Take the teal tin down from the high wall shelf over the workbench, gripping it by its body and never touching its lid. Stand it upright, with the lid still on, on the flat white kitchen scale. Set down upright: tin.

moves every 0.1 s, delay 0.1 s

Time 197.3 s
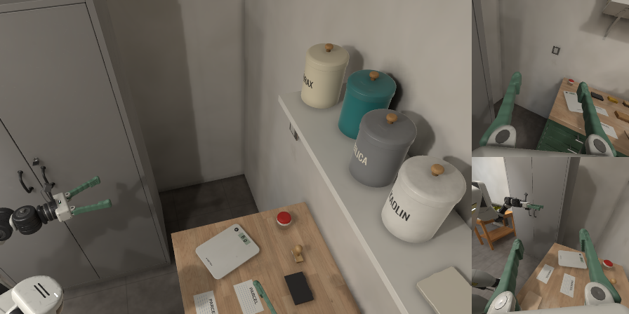C546 R500735344437513576573476564124e530779235 L382755455585507553553491416124e264798391

hold
R501495504502501500500
R503486510505503500500
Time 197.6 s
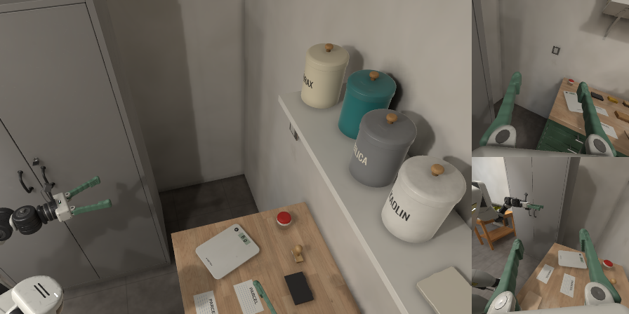C546 R501734344437513576573475564124e530779235 L382755455585507553553491416124e264798391

R506475518509505499500
R508466525512507499500
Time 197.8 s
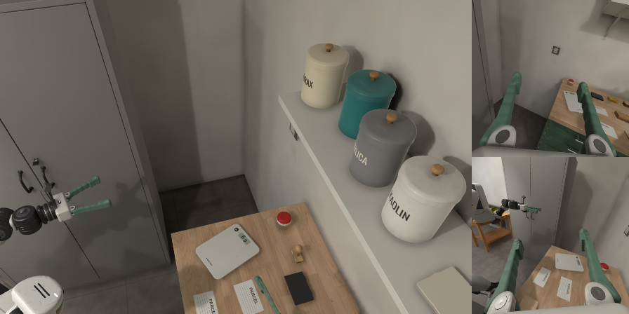C546 R501730347439509579574472561124e530779236 L382755455585507553553491416124e264798391

R510459529514509499500
R511456531516510499500
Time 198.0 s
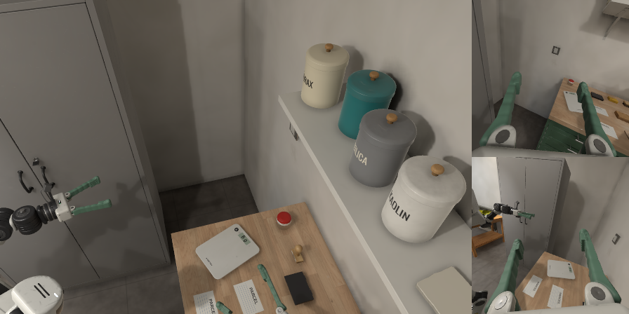C546 R503722353443502582577466554124e532777239 L382755455585507553553491416124e264798391

R511455531516511498500
R511454531515512498500e511489520
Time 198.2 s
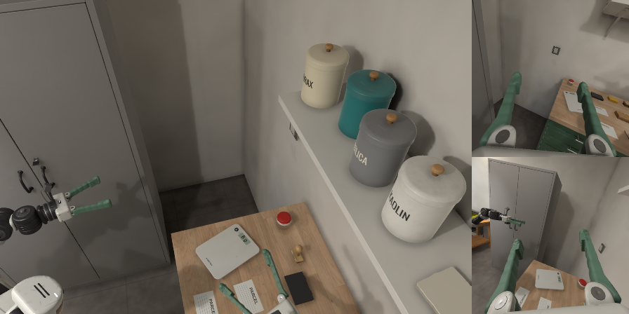C546 R506712360450493586580459543124e534775242 L382755455585507553553491416124e264798391

R511454530513513499500e511488522
R510456528512514499500
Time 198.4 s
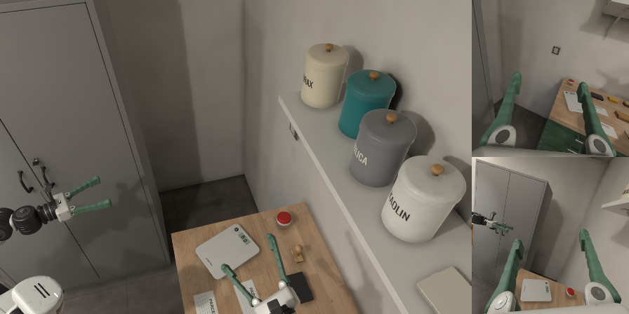C546 R508702367457485589583453532124e537772246 L382755455584507553553491416124e264798391

R510458526512514499500
R510461525510514500500e510483522
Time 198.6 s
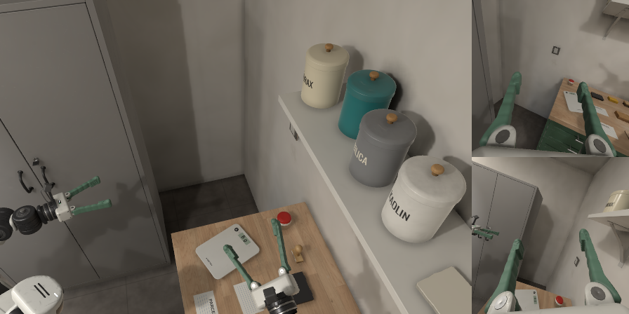C546 R511693373466478591585450519124e539768251 L382755455584507553553491416124e264798391

R510463524509514500500
R510463522508515500500e507491539
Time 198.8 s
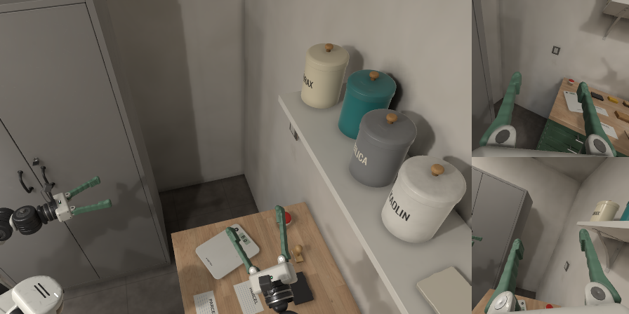C546 R513684379476471593586449507124e542764256 L382755455584507553554491416124e264798391

R510464522508516501500e504493548
R511465523507516502500e502488548
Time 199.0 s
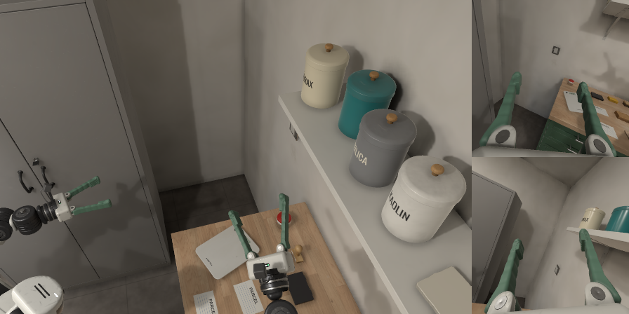C546 R515676383486466593586449494124e543761264 L382755455584507553553491416124e264798391

R512466523505517502500e501484548
R512467521504517503500
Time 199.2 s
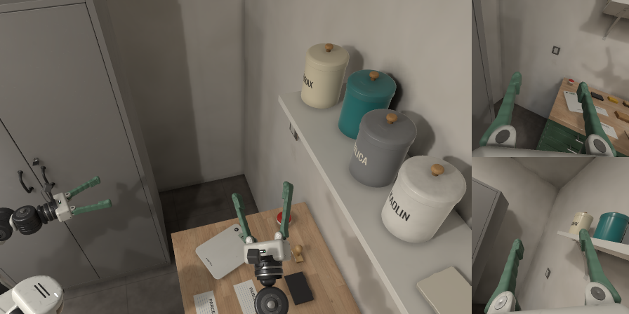C546 R518668389498461592585451481124e544759275 L382755455584507553554491416124e264798391

R511470520504517504500
R512472519503517505500
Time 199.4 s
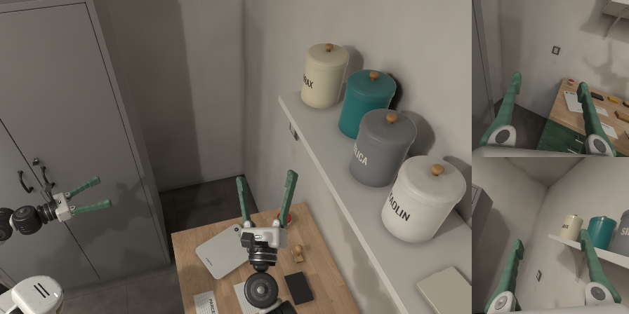C546 R521661393510459590583453469124e544755285 L382755455584507553554491416124e264798391

R513475518502517507500
R514478517501517509500
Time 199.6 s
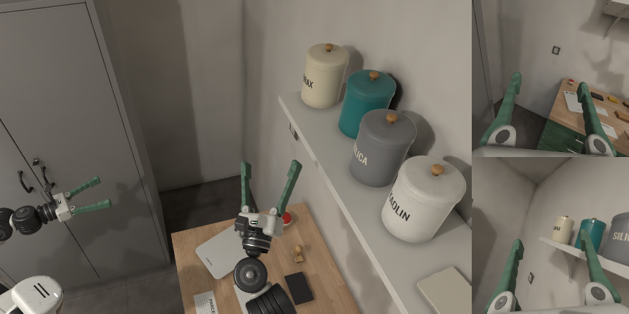C546 R523655397523457587580458458124e543750295 L382755455584507553554491416124e264798391

R515480516501516510500
R515483515500515511500
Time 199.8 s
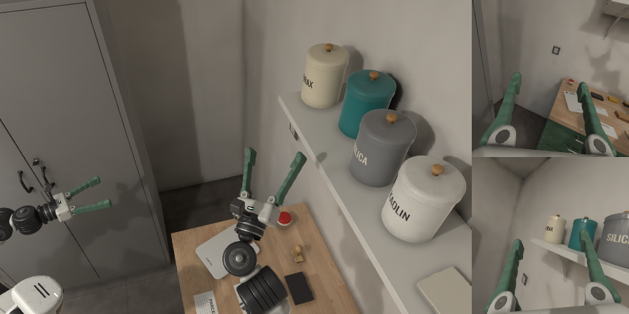C546 R527651401537459583577464448124e540745304 L382755455584507553554491416124e264798391

R516486514500514512500
R516487513500514512500
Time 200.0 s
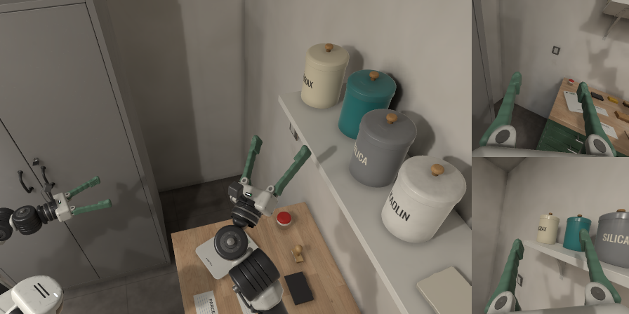C546 R530647404549463579574470440124e537739312 L382755455584507553553491416124e264798391

R516489513499514513500
R516490512499513513500
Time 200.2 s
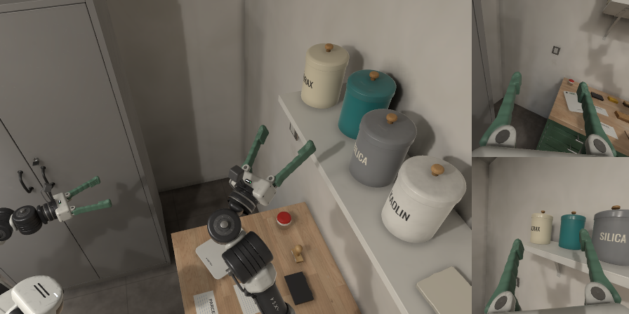C546 R534644407560468573570477432124e534733318 L382755455584507553553491416124e264798391

R516491511499513513500
R518491509500513513500
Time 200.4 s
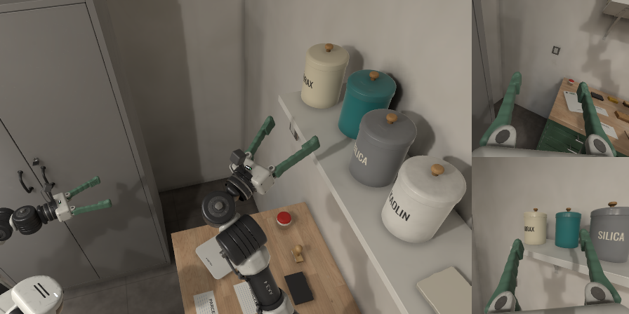C546 R538642410570475567565483426124e530726324 L382755455584507553553491416124e264798391

R518492509500513512500
R518494508500512511500
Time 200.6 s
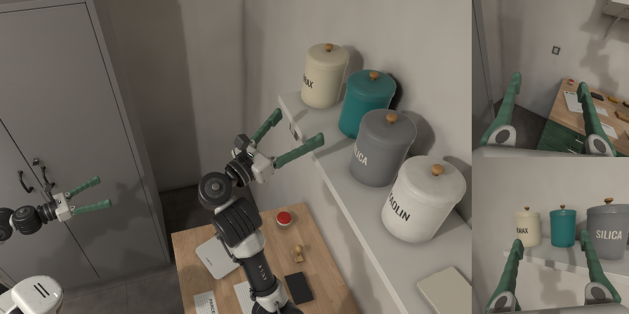C546 R542640412579482559558489419124e526719327 L382755455584507553553491416124e264798391

R516495507501511510500
R515495506501510509500
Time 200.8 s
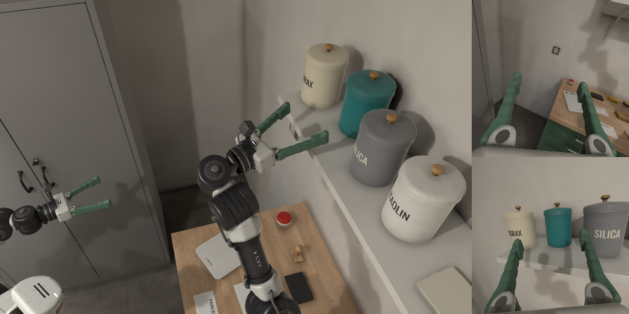C546 R546639414585489552551493414124e522712330 L382755455585507553553491416124e264798391

R513496505500508508500
R511497504500506506500
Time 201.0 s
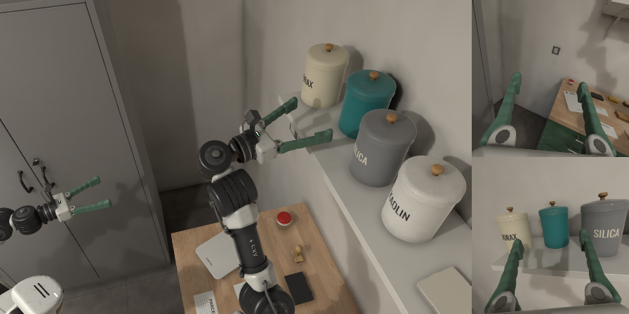C546 R549638415589495545545497411124e518706331 L382755455585507553553491416124e264798391

R510498503501505505500
hold
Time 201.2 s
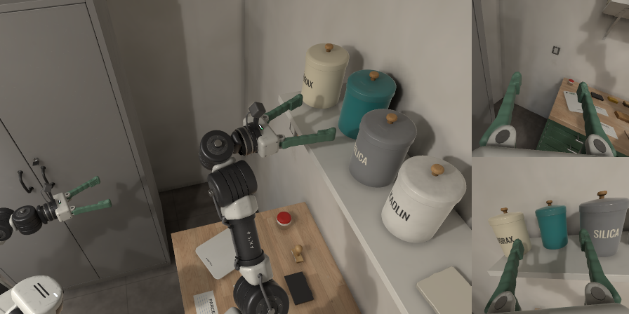C546 R551638416591499541541499409124e515702333 L382755455585507553553491416124e264798391

hold
hold
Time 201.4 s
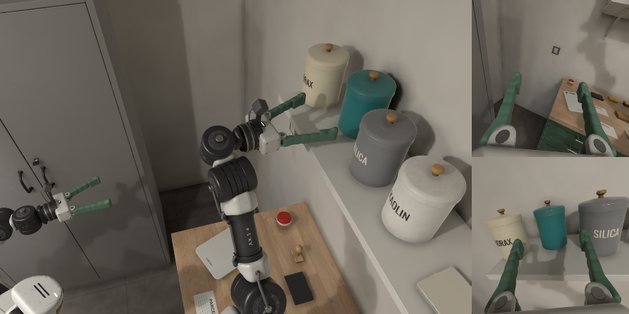C546 R552637416592500540540500408124e513700333 L382755455585507553553491416124e264798391

R508501503
R516502508
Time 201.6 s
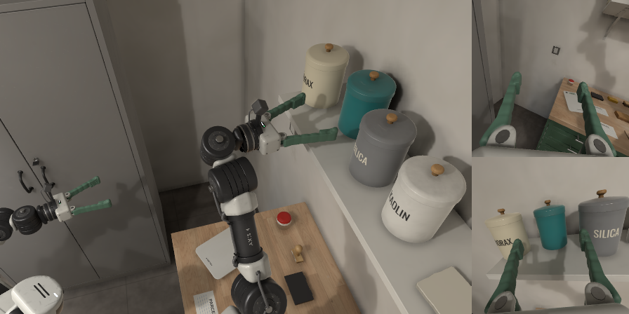C546 R552637416592500540540500408124e514701333 L382755455585507553553491416124e264798391

R524503511
R530503514
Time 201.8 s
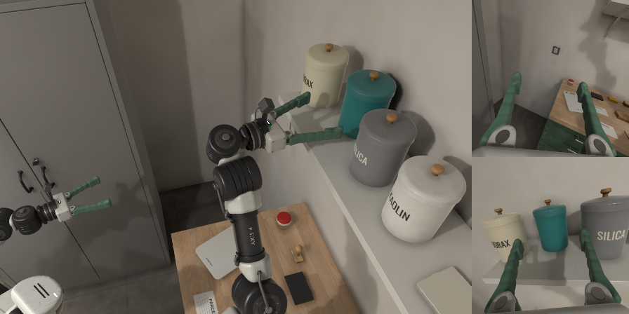C546 R557638418592500540540500408124e514700333 L382755455585507553553491416124e264798391

R534503515
R534503515
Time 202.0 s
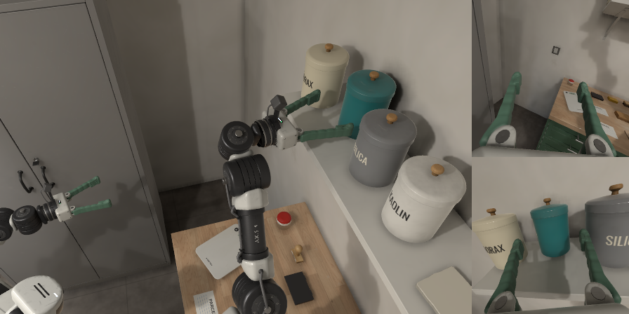C546 R564639421592500539539500408124e514699332 L382755455585507553553491416124e264798391

R533502513499499500500
R531501512
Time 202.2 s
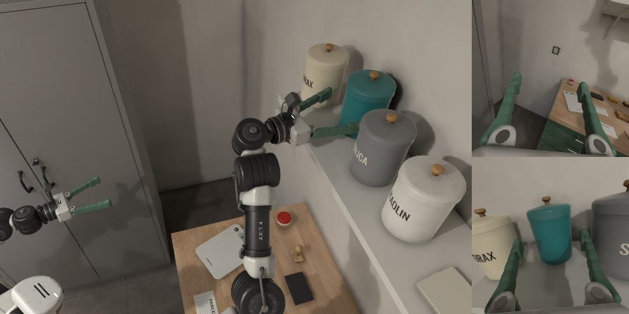C546 R572639424592500539539500408124e513697332 L382755455585507553553491416124e264798391

R526500510
R521500508
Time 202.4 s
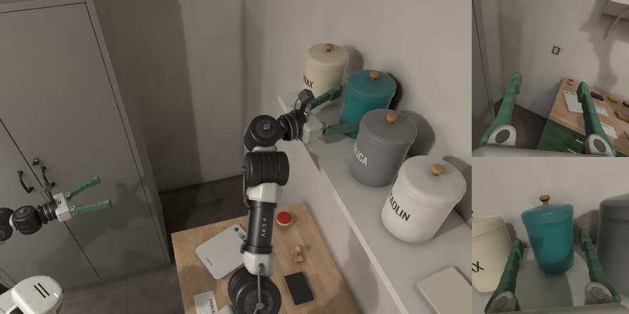C546 R579640427592501540540499408124e511694332 L382755455585507553553491416124e264798391

R516500506
R511500504
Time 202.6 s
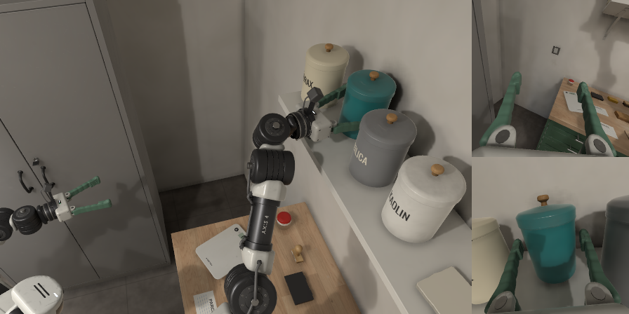C546 R583640428592501540540499408124e508693333 L382755455585507553553491416124e264798391

R505499502
hold
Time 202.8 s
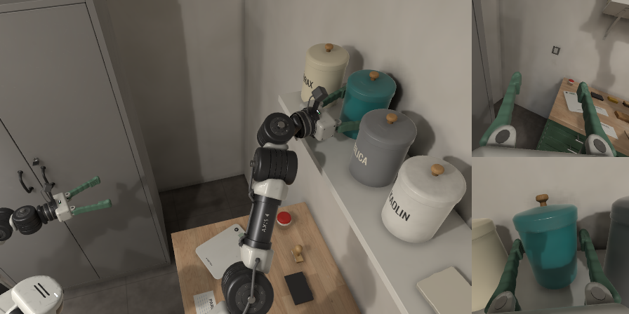C546 R585640429592501540540499408124e507692334 L382755455585507553553491416124e264798391

hold
R500500500500500500460
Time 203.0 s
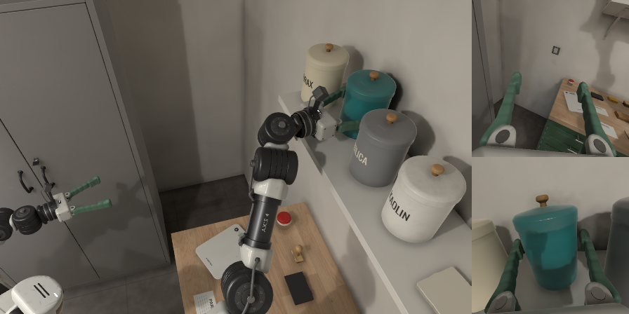C546 R585640429592500540540499408124e507691334 L382755455585507553553491416124e264798391

R500500500500500500460
R500500500500500500460
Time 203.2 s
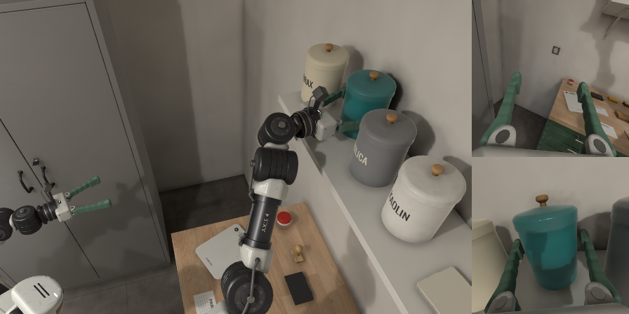C546 R585640429592500540540499408120e507691334 L382755455585507553553491416124e264798391

R500500500500500500460
R500500500500500500490
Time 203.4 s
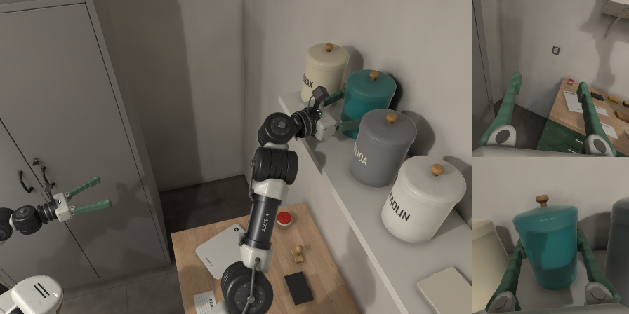C546 R585640429592500540540499408107e507691334 L382755455585507553553491416124e264798391

R500500500500500500490
R500500500500500500490
R499498500
R499495499
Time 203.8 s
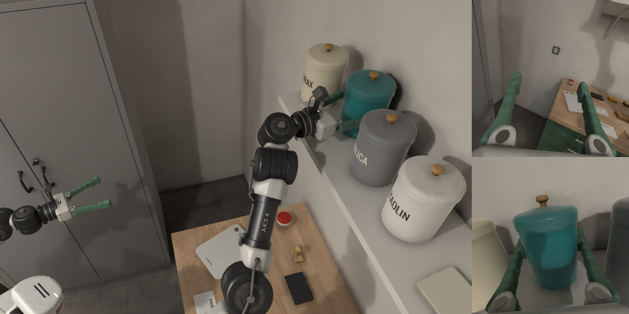C546 R585640429592500540540499408106e507691334 L382755455585507553553491416124e264798391

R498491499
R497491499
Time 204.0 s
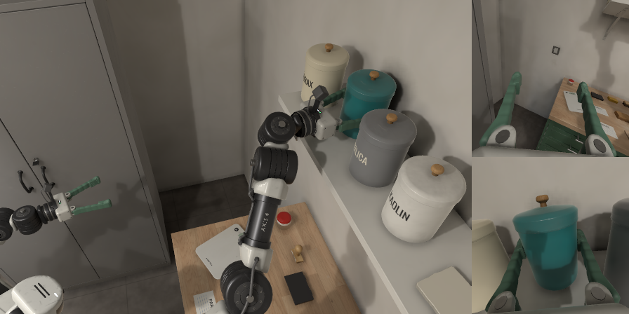C546 R585639429592500540540499408106e506691334 L382755455585507553553491416124e264798391

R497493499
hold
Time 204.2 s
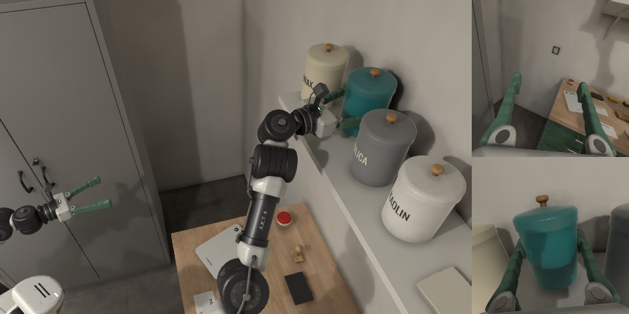C546 R585637429592501540540499408106e504689334 L382755455585507553553491416124e264798391

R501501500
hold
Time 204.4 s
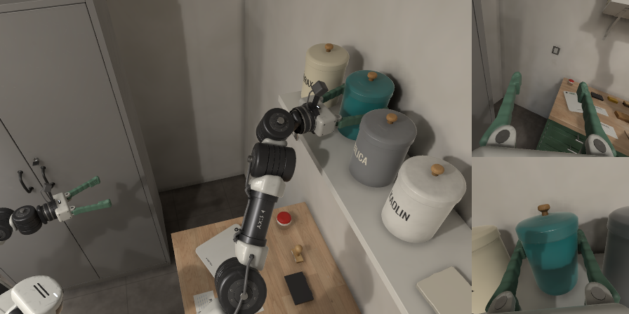C546 R584636428592500540540500408108e503688334 L382755455585507553553491416124e264798391

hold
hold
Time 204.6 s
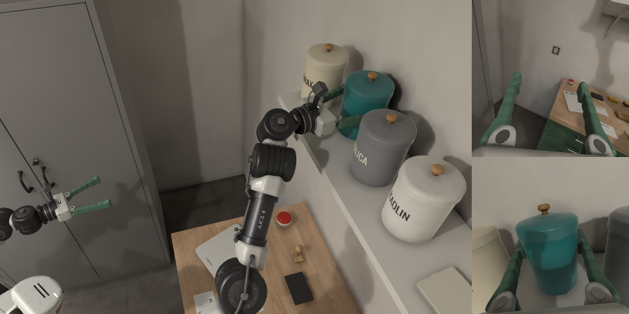C546 R584636429592500540540499408108e504689334 L382755455585507553553491416124e264798391

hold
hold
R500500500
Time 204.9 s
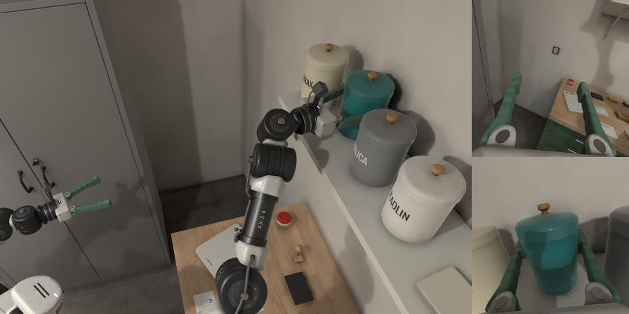C546 R584636429592500540540499408108e504689334 L382755455585507553553491416124e264798391

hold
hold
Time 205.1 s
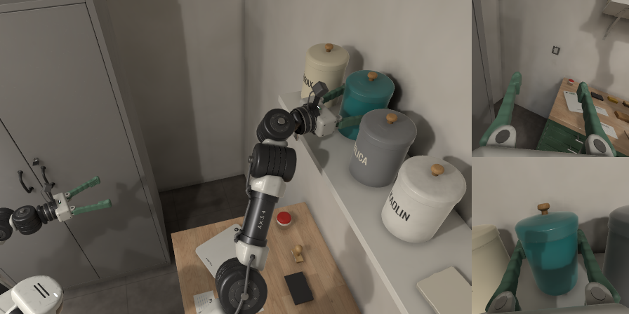C546 R584636429592500540540499408107e504689334 L382755455585507553553491416124e264798391

R500500500500500500513
hold
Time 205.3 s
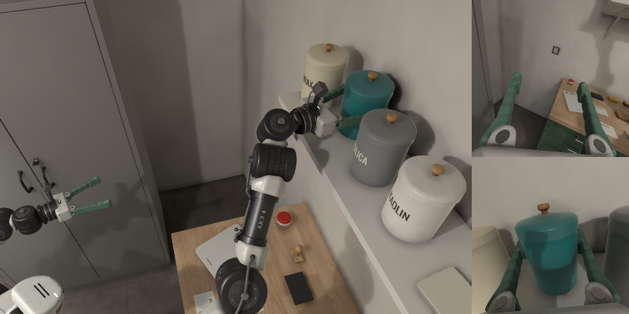C546 R584636429592500540540499408107e504689334 L382755455585507553553491416124e264798391

hold
hold
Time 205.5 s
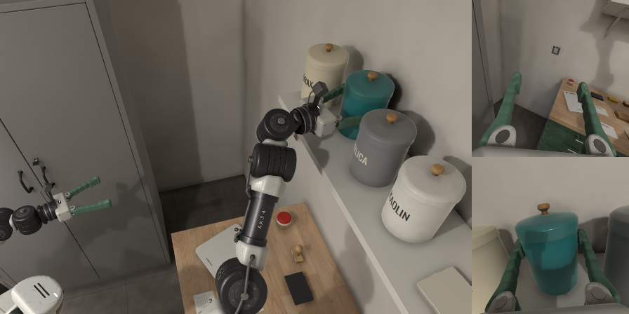C546 R584636429592500540540499408119e504689334 L382755455585507553553491416124e264798391

R500501500
R500505500
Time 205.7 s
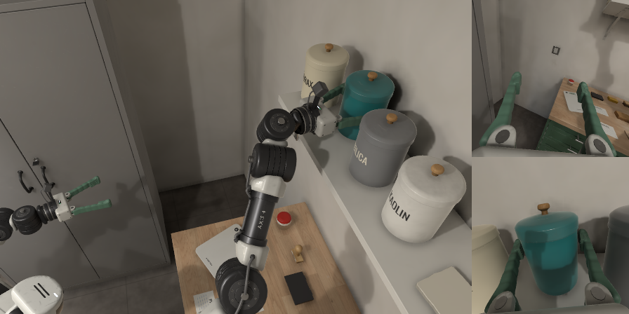C546 R584637429592500540540499408120e504689334 L382755455585507553553491416124e264798391

R500508500501501500500
R500508500
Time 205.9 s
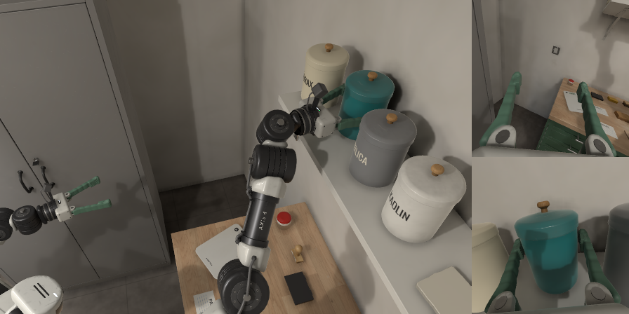C546 R584638428592500540540500408120e505690334 L382755455585507553553491416124e264798391

R499507500
hold
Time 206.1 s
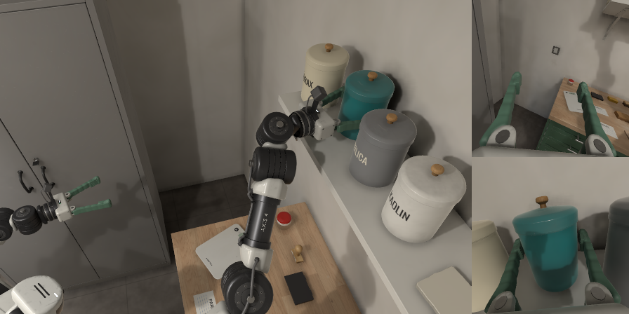C546 R584640429592500539539500408120e507691334 L382755455585507553553491416124e264798391

hold
R499499500500500500460
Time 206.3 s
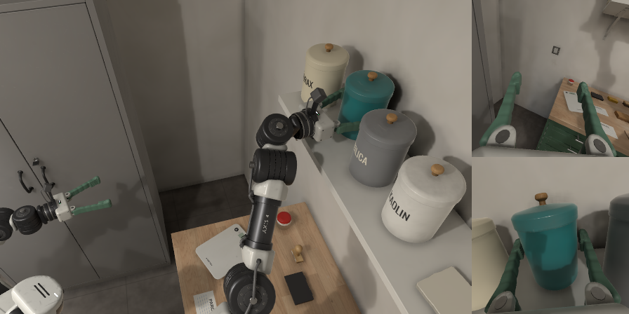C546 R584640428592500539539500408120e508692333 L382755455585507553553491416124e264798391

R499500500500500500460
R500500500500500500460
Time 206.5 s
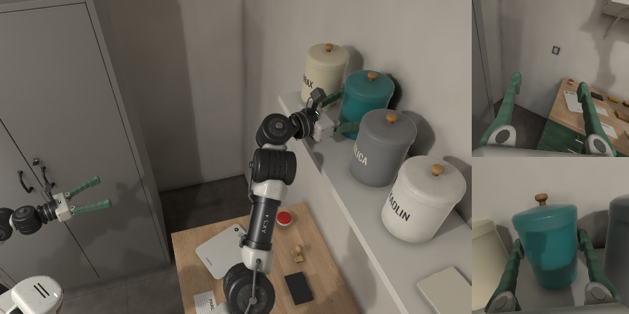C546 R584640428592500539539500408118e508692333 L382755455585507553553491416124e264798391

R501500500500500500460
R500500500500500500490
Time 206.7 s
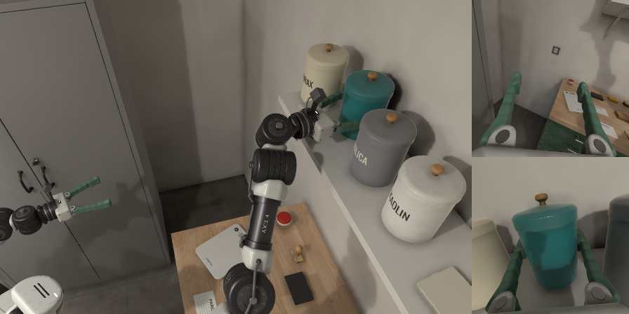C546 R584640428592500539539500408106e508692333 L382755455585507553553491416124e264798391

R500500500500500500490
R500500500500500500490
R499498500
R499495500
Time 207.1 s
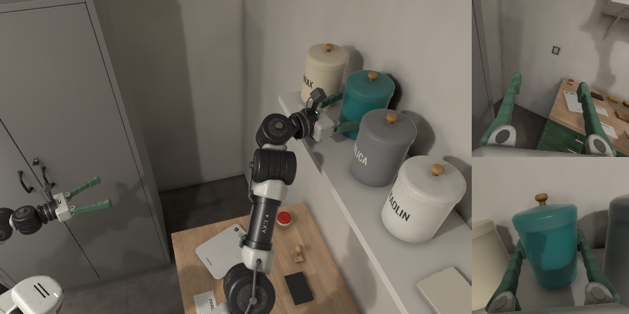C546 R584640428592500539539500408106e508692333 L382755455585507553553491416124e264798391

R498492499
R497491498
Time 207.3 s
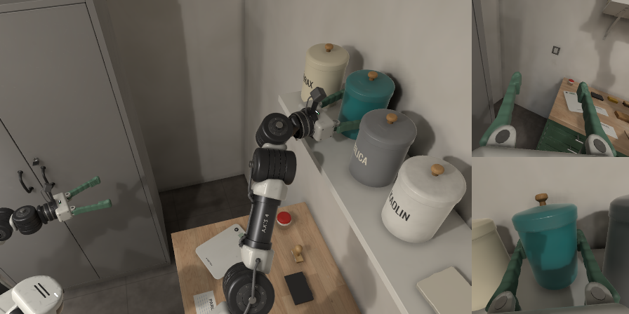C546 R584639429592500539539500408106e507692334 L383755455585507553553491416124e264798391

R498493499
R499496500
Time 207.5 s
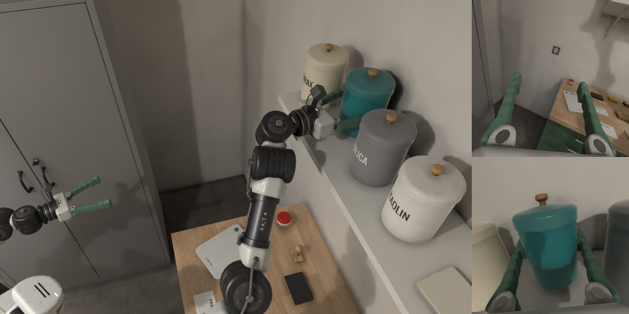C546 R584638428592500539539500408106e506690334 L382755455585507553553491416124e264798391

hold
hold
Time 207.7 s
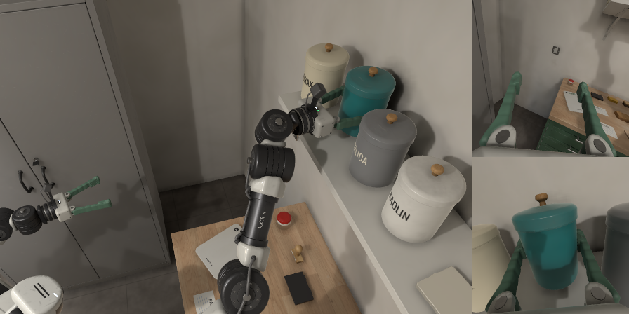C546 R583637428592500539539500408106e505689334 L382755455585507553553491416124e264798391

R493497498
R484495496500499500500
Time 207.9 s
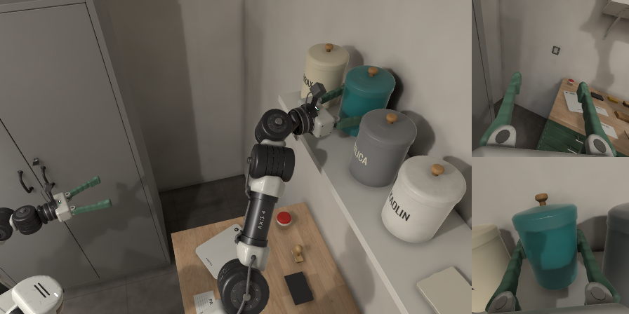C546 R583637428592500539539500408106e505689334 L382755455585507553553491416124e264798391

R473492494
R465490493500498500500e506506499
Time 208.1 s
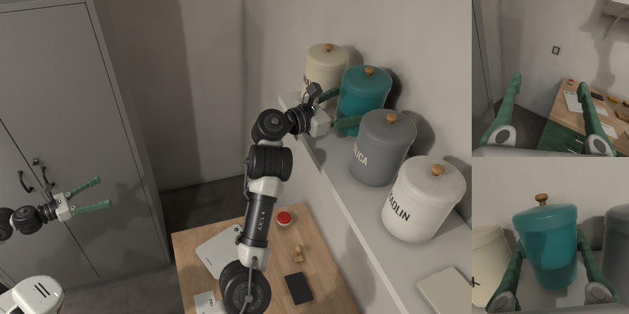C546 R580636428592500540540500408106e506690333 L383755455585507553553491416124e264798391

R456489495500497500500
R451490497499497500500
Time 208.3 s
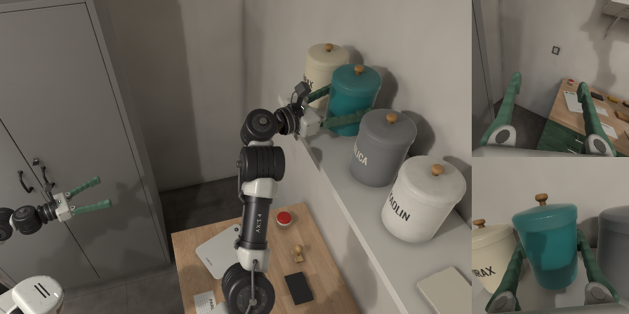C546 R572634426591500541541500409106e508691333 L382755455585507553553491416124e264798391

R447490500499496500500
R446493503500495501500
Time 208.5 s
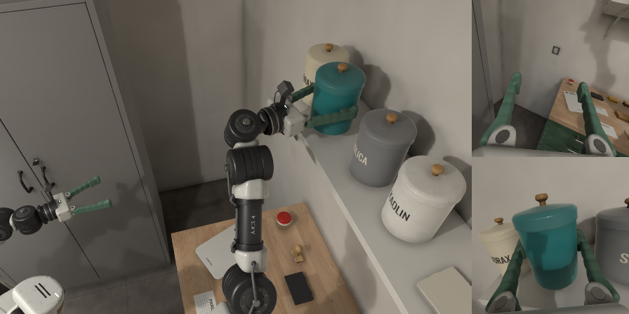C546 R562632426590500544544500410106e507692333 L383755455585507553553491416124e264798391

R446498506500494500500
R447504509500493500500
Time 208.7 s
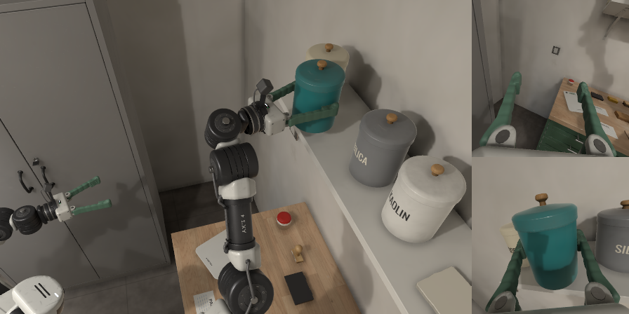C546 R550630426588500547547500412106e505693336 L382755455585507553553491416124e264798391

R450512513500491500500
R454520515499491500500
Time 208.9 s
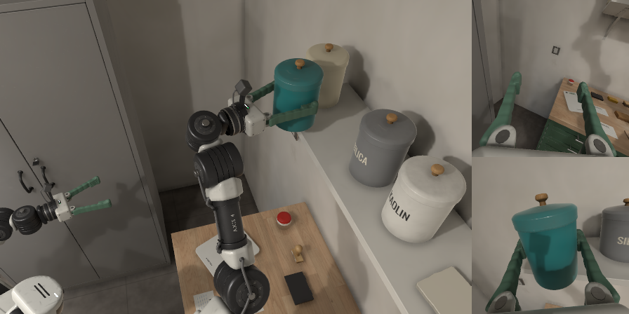C546 R538631428585499552552500415106e504695339 L382755455585507553553491416124e264798391

R461531516499491501500
R468539516500491501500
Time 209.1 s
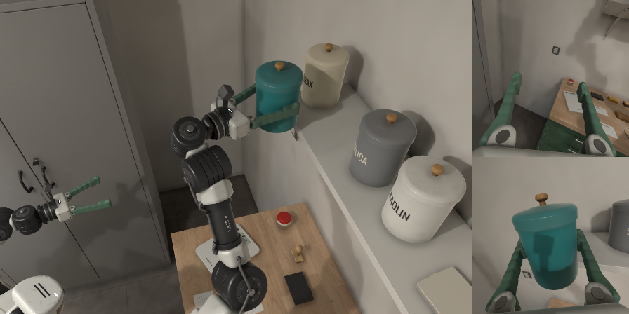C546 R528635431582499558558499418106e503700342 L382755455585507553553491416124e264798391

R474545517500492500500
R479548517500493500500
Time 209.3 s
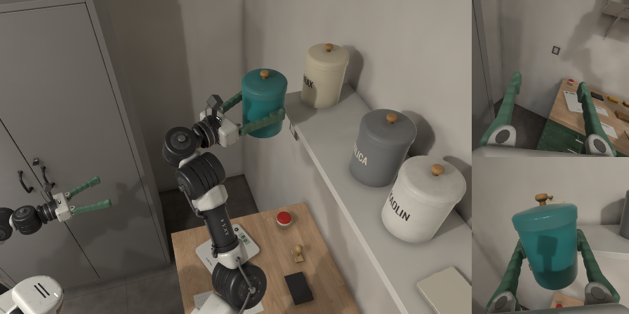C546 R520643434577500563563500423106e503708346 L382755455585507553553491416124e264798391

R483550516499492500500
R484550516499492500500
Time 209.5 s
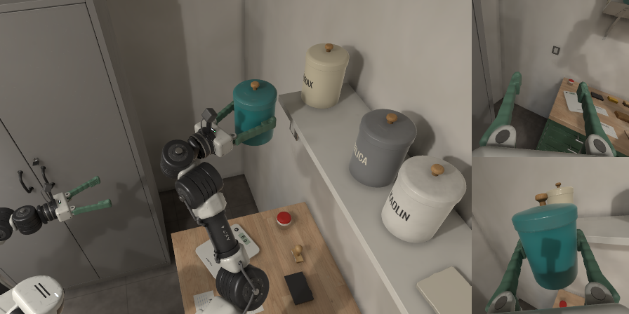C546 R516653438574499567567500426106e505716347 L382755455585507553553491416124e264798391

R486549515500493501500
R487549515500493501500
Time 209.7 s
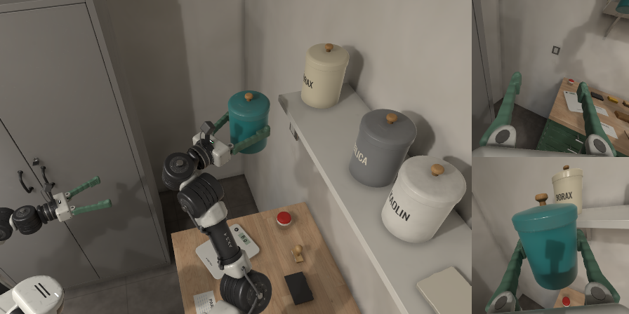C546 R512665441569499572572499431106e507725348 L382755455585507553553491416124e264798391

R488550514499492500500
R489551513499492500500
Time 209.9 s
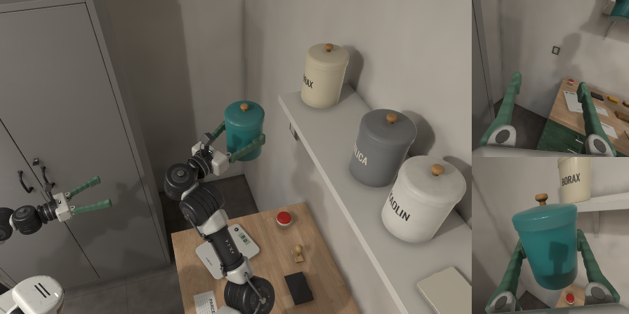C546 R509675444566500576576500434106e510733347 L382755455585507553553491416124e264798391

R490551512500492500500
R490550511500492500500e518523482
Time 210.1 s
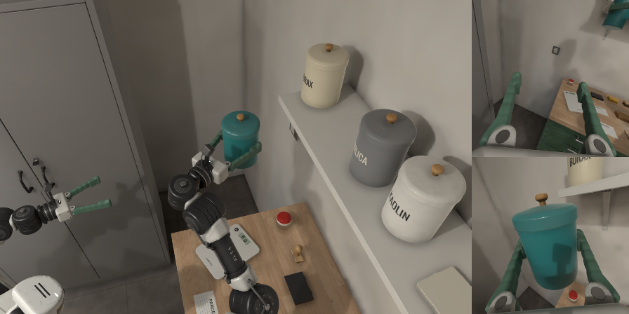C546 R507687447561500579579500439106e513740344 L382755455585507553553491416124e264798391

R490550510499492500500
R490551509499491500500
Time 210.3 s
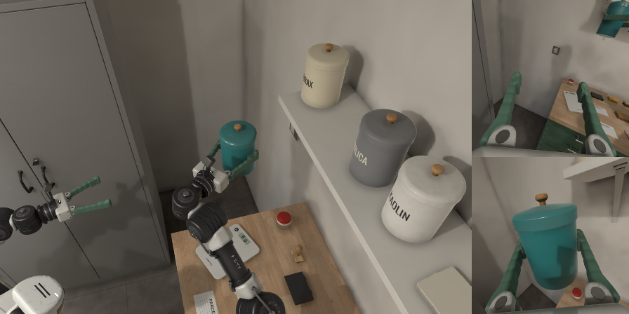C546 R504698450556499583583500444106e517744340 L382755455585507553553491416124e264798391

R490551507500491500500
R490551504500491501500
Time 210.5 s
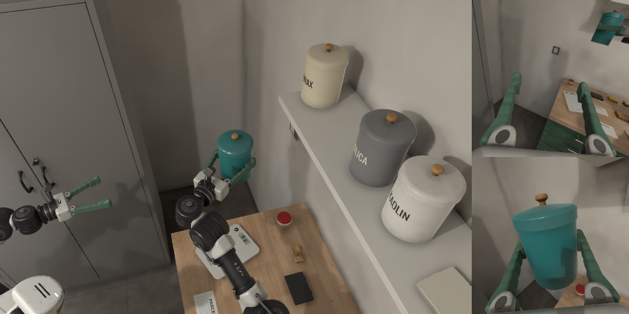C546 R502710452551500586586499449106e522747335 L382755455585507553553491416124e264798391

R490551501499490500500e518501476
R489552500499489500500e517501476
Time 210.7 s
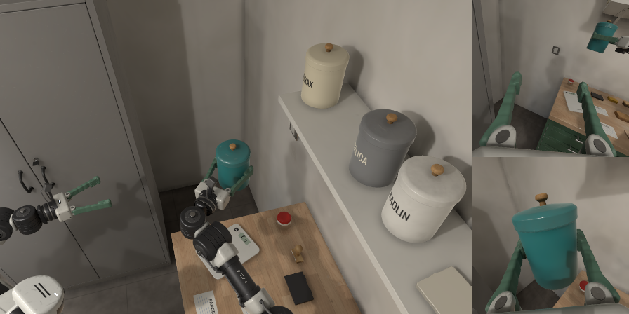C546 R500721453545500589589500455106e526746330 L382755455585507553553491416124e264798391

R490553497500489500500e515499478
R490552494500489500500
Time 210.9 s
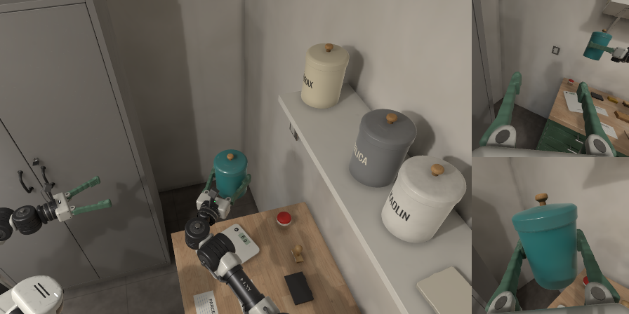C546 R497733453537500593593500463106e530746325 L382755455585507553553491416124e264798391

R490551491500489500500
R491549489500489500500
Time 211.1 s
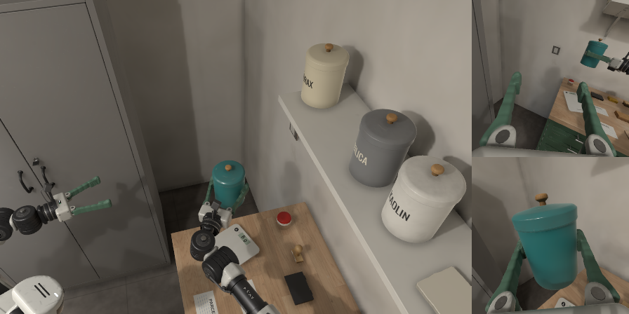C546 R495745451529500596596500471106e533747320 L382755455585507553553491416124e264798391

R492550488500490500500
R491550487500490500500
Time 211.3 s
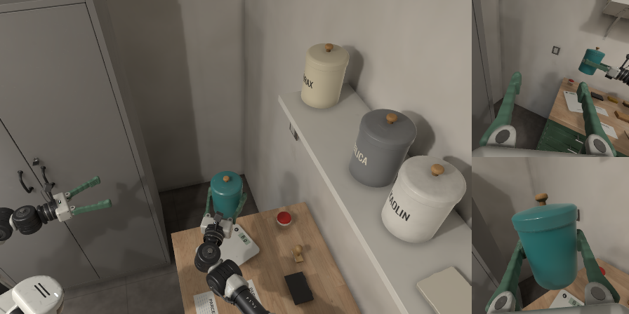C546 R493759448519500598598500481106e535752315 L382755455585507553553491416124e264798391

R491550487500490500500
R492550487500490500500e502521486
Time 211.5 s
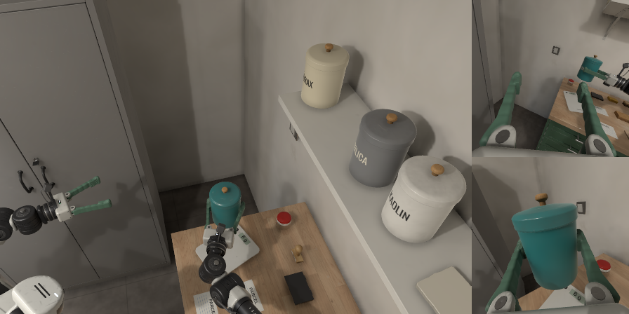C546 R491767446513500599599500487106e535755313 L382755455585507553553491416124e264798391

R494551487500491500500e500520488
R494551488500492500500e498521490
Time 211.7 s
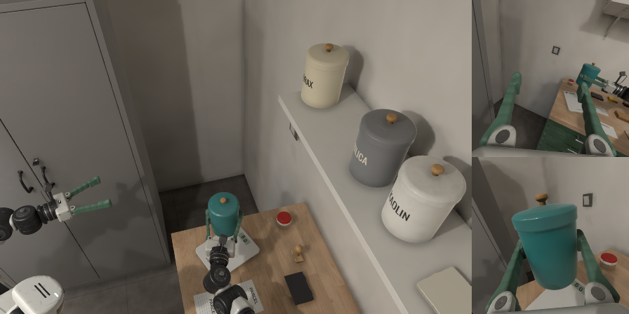C546 R489778443506500600600500494106e536760310 L382755455585507553553491416124e264798391

R495549489500493500500
R497546492499495500500
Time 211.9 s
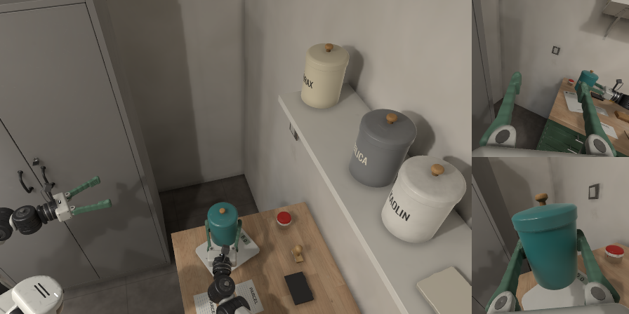C546 R488790440499500600600500501106e535765307 L382755455585507553553491416124e264798391

R498539495499497500500
R498531497
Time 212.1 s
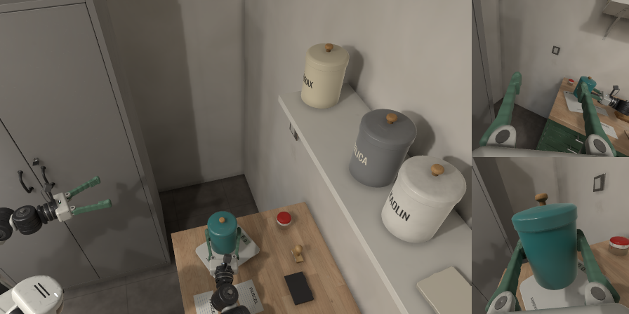C546 R487800438495500600600500505106e534770306 L382755455585507553553491416124e264798391

R499523498e494511503
R500515499500500500500e496506503
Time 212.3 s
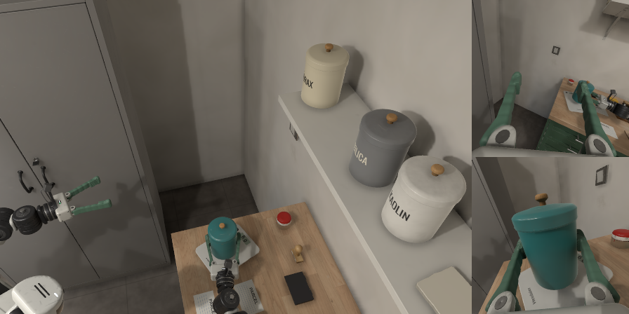C546 R487807438494500600600500506106e533774306 L382755455585507553553491416124e264798391

R500507500
hold
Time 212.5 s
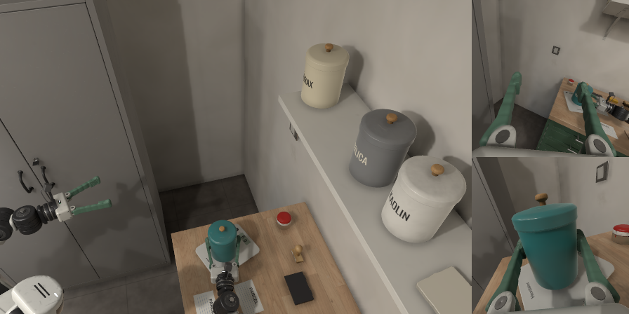C546 R487811437494500600600500506106e532776307 L382755455585507553553491416124e264798391

hold
hold
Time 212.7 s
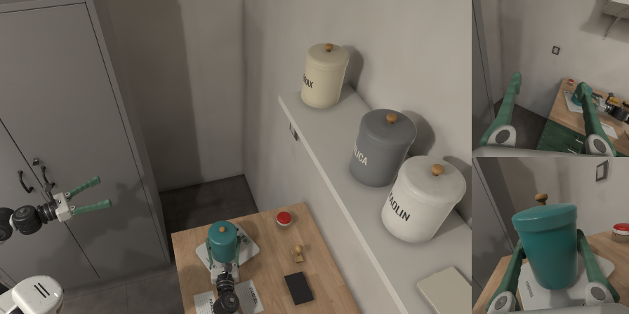C546 R487812437494500600600500506106e531776307 L382755455585507553553491416124e264798391

hold
R500500500
R500503500
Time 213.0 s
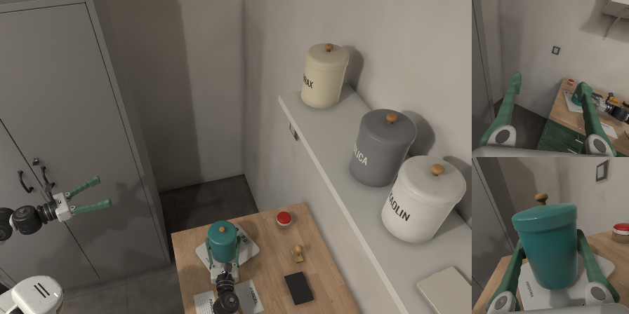C546 R487812437494500600600500506106e531776307 L382755455585507553553491416124e264798391

R500505500
R500505500
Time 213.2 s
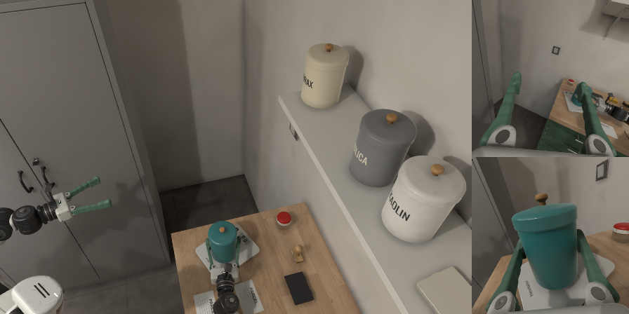C546 R487813437494500600600500506106e531776307 L382755455585507553553491416124e264798391

R500505500
R500504500
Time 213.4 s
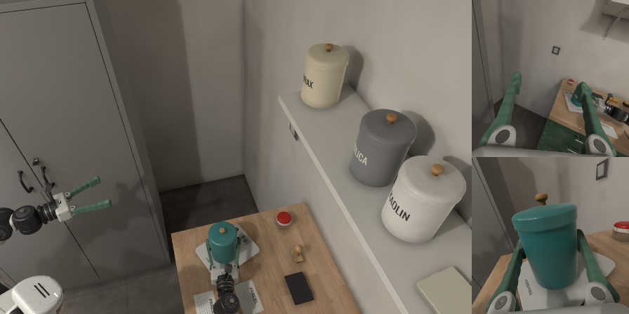C546 R487814438494500600600500506106e531777307 L382755455585507553553491416124e264798391

R500503500
R500503500
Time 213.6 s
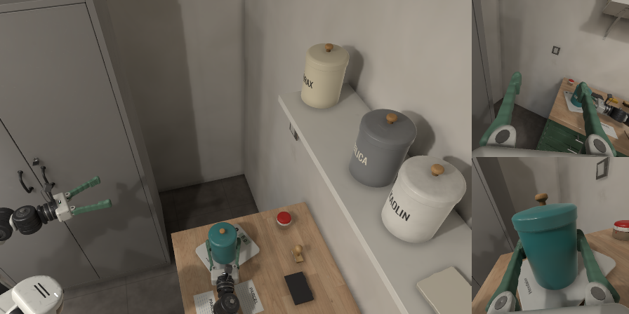C546 R487815438494500600600500506106e530778307 L382755455585507553553491416124e264798391

R500504500
R500505499
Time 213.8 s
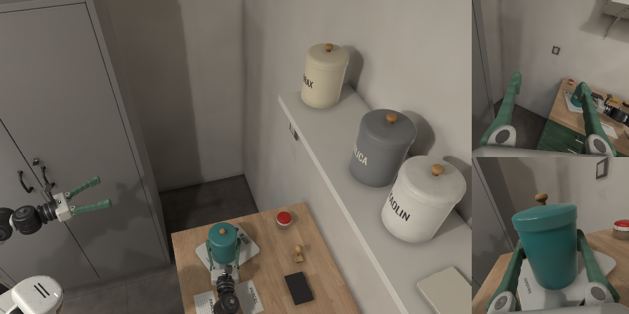C546 R487815438494500600600500506106e530778307 L382755455585507553553491416124e264798391

R500500500500500500500
hold
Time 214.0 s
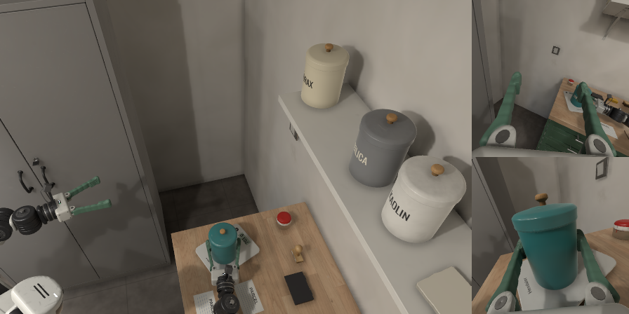C546 R487815438494500600600501506106e530779307 L382755455585507553553491416124e264798391

hold
hold
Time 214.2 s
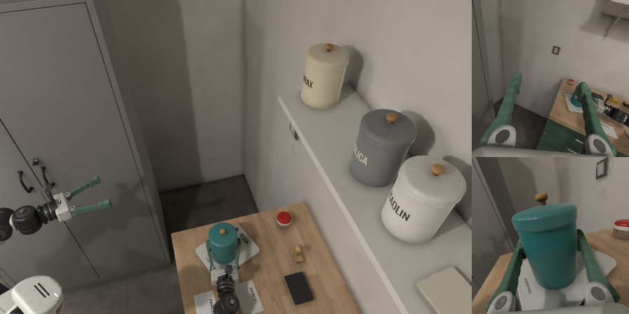C546 R487815438493500600600501507106e530779307 L382755455585507553553491416124e264798391

hold
hold
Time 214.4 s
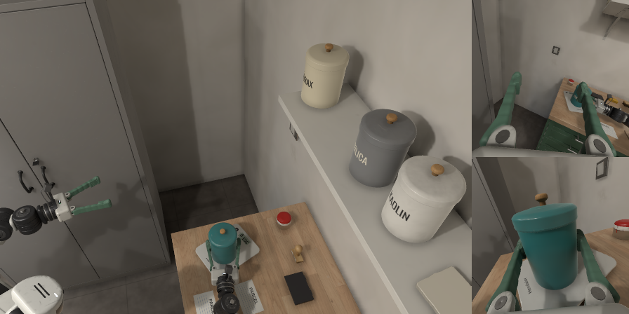C546 R487815438494500600600501507106e530779307 L382755455585507553553491416124e264798391

R500500500499500499518
hold
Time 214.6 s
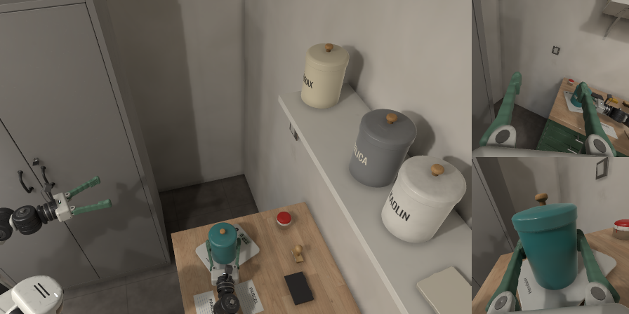C546 R487815438493500600600500507106e530779307 L382755455585507553553491416124e264798391

hold
hold
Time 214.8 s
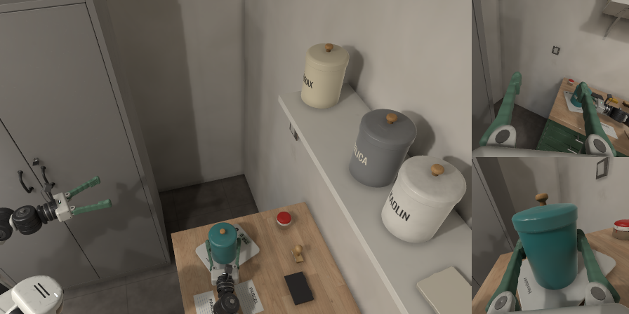C546 R487815438494500600600500506113e530778307 L382755455585507553553491416124e264798391

hold
hold
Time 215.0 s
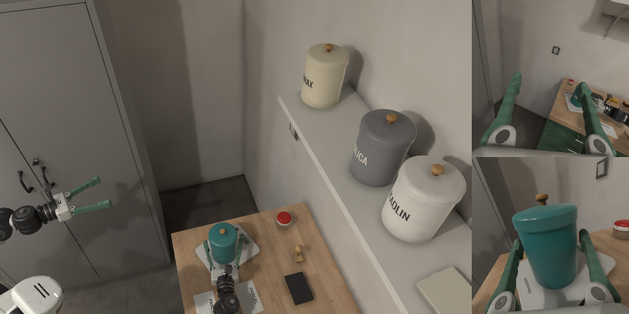C546 R487815438494500600600500506124e530778307 L382755455585507553553491416124e264798391

R500500499
R500500495
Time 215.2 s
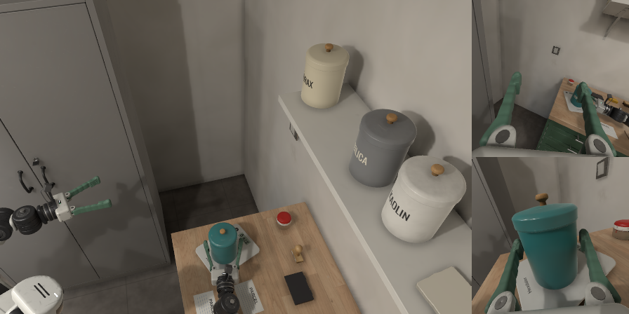C546 R487815438494501600600500506124e530778307 L382755455585507553553491416124e264798391

R501500489
R501500481
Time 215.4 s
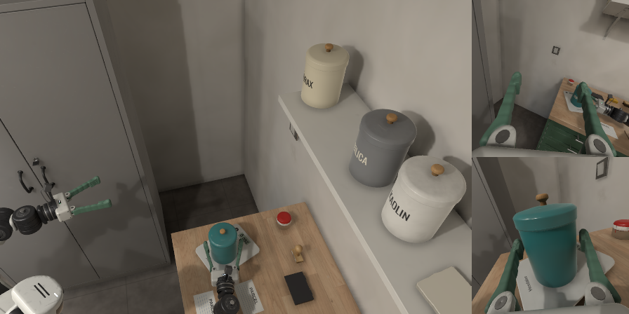C546 R487815436494501600600500506124e531778306 L382755455585507553553491416124e264798391

R502500473
R503498465
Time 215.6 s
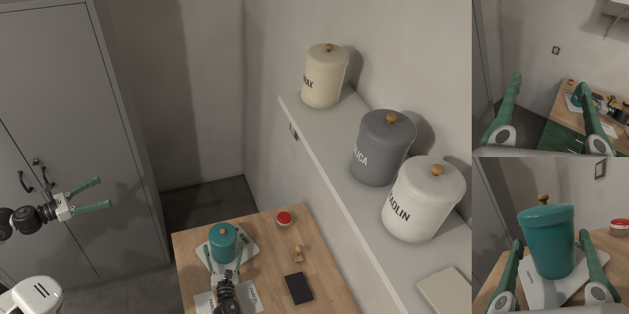C546 R487815431494501600600500506124e532778303 L382755455585507553553491416124e264798391

R503494458e513493469
R503486458e513489468
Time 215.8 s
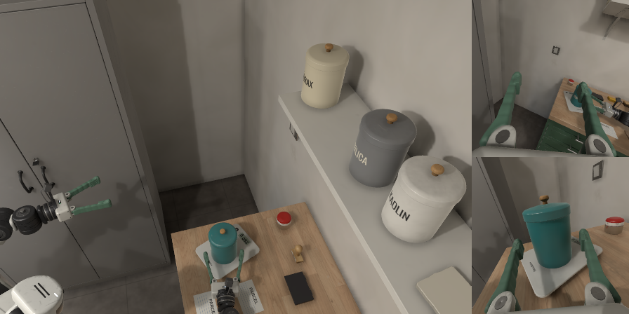C546 R488815423494501600600500506124e534778297 L382755455585507553553491416124e264798391

R503480463e513486468
R502480472e510487474
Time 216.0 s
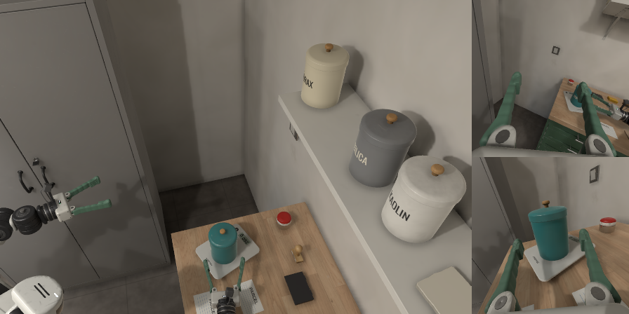C546 R488811413494501600600500506124e537775290 L382755455585507553553491416124e264798391

R501483481e507490482
R501490491
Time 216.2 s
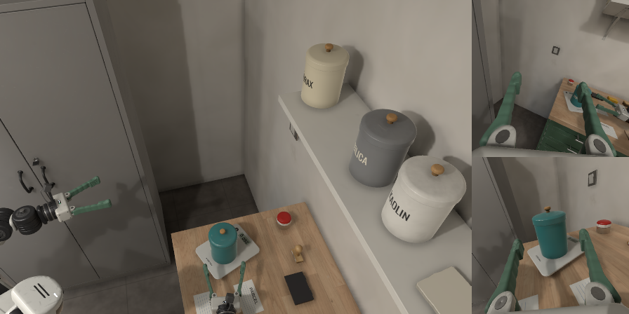C546 R489807408494501600600500506124e539772284 L382755455585507553553491416124e264798391

hold
R500500500
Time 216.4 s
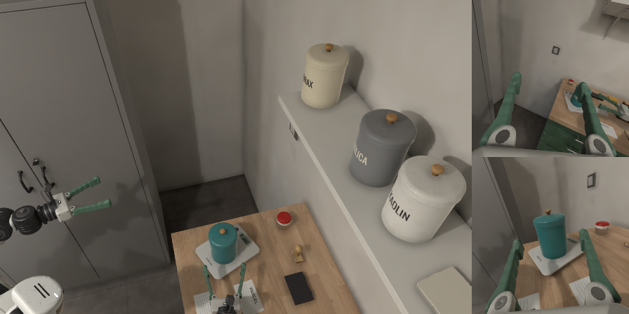C546 R489805406494501600600500506124e540771282 L382755455585507553553491416124e264798391

hold
hold
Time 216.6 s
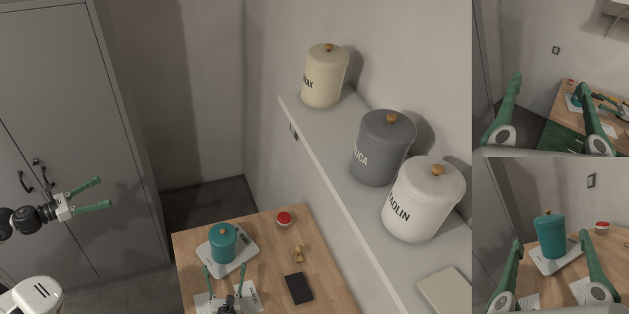C546 R489805406494501600600500506124e540771281 L382755455585507553553491416124e264798391

hold
hold
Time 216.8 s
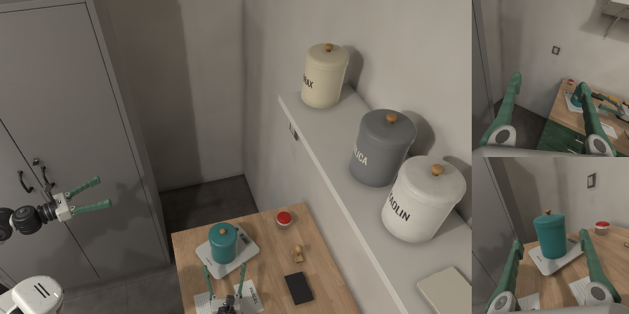C546 R489805406494501600600500506124e540771281 L382755455585507553553491416124e264798391

hold
hold
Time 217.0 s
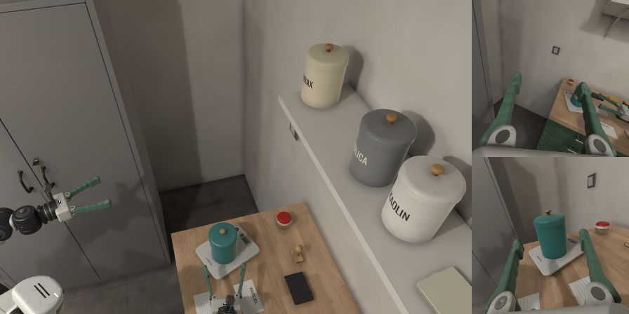C546 R489805406494500600600500506124e540771281 L382755455585507553553491416124e264798391

hold
hold
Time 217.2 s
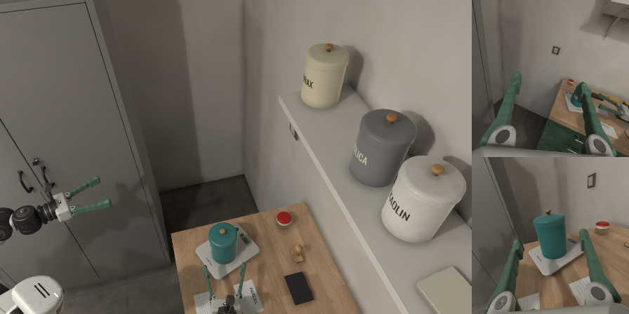C546 R489805406494500600600500506124e540771281 L382755455585507553553491416124e264798391

done
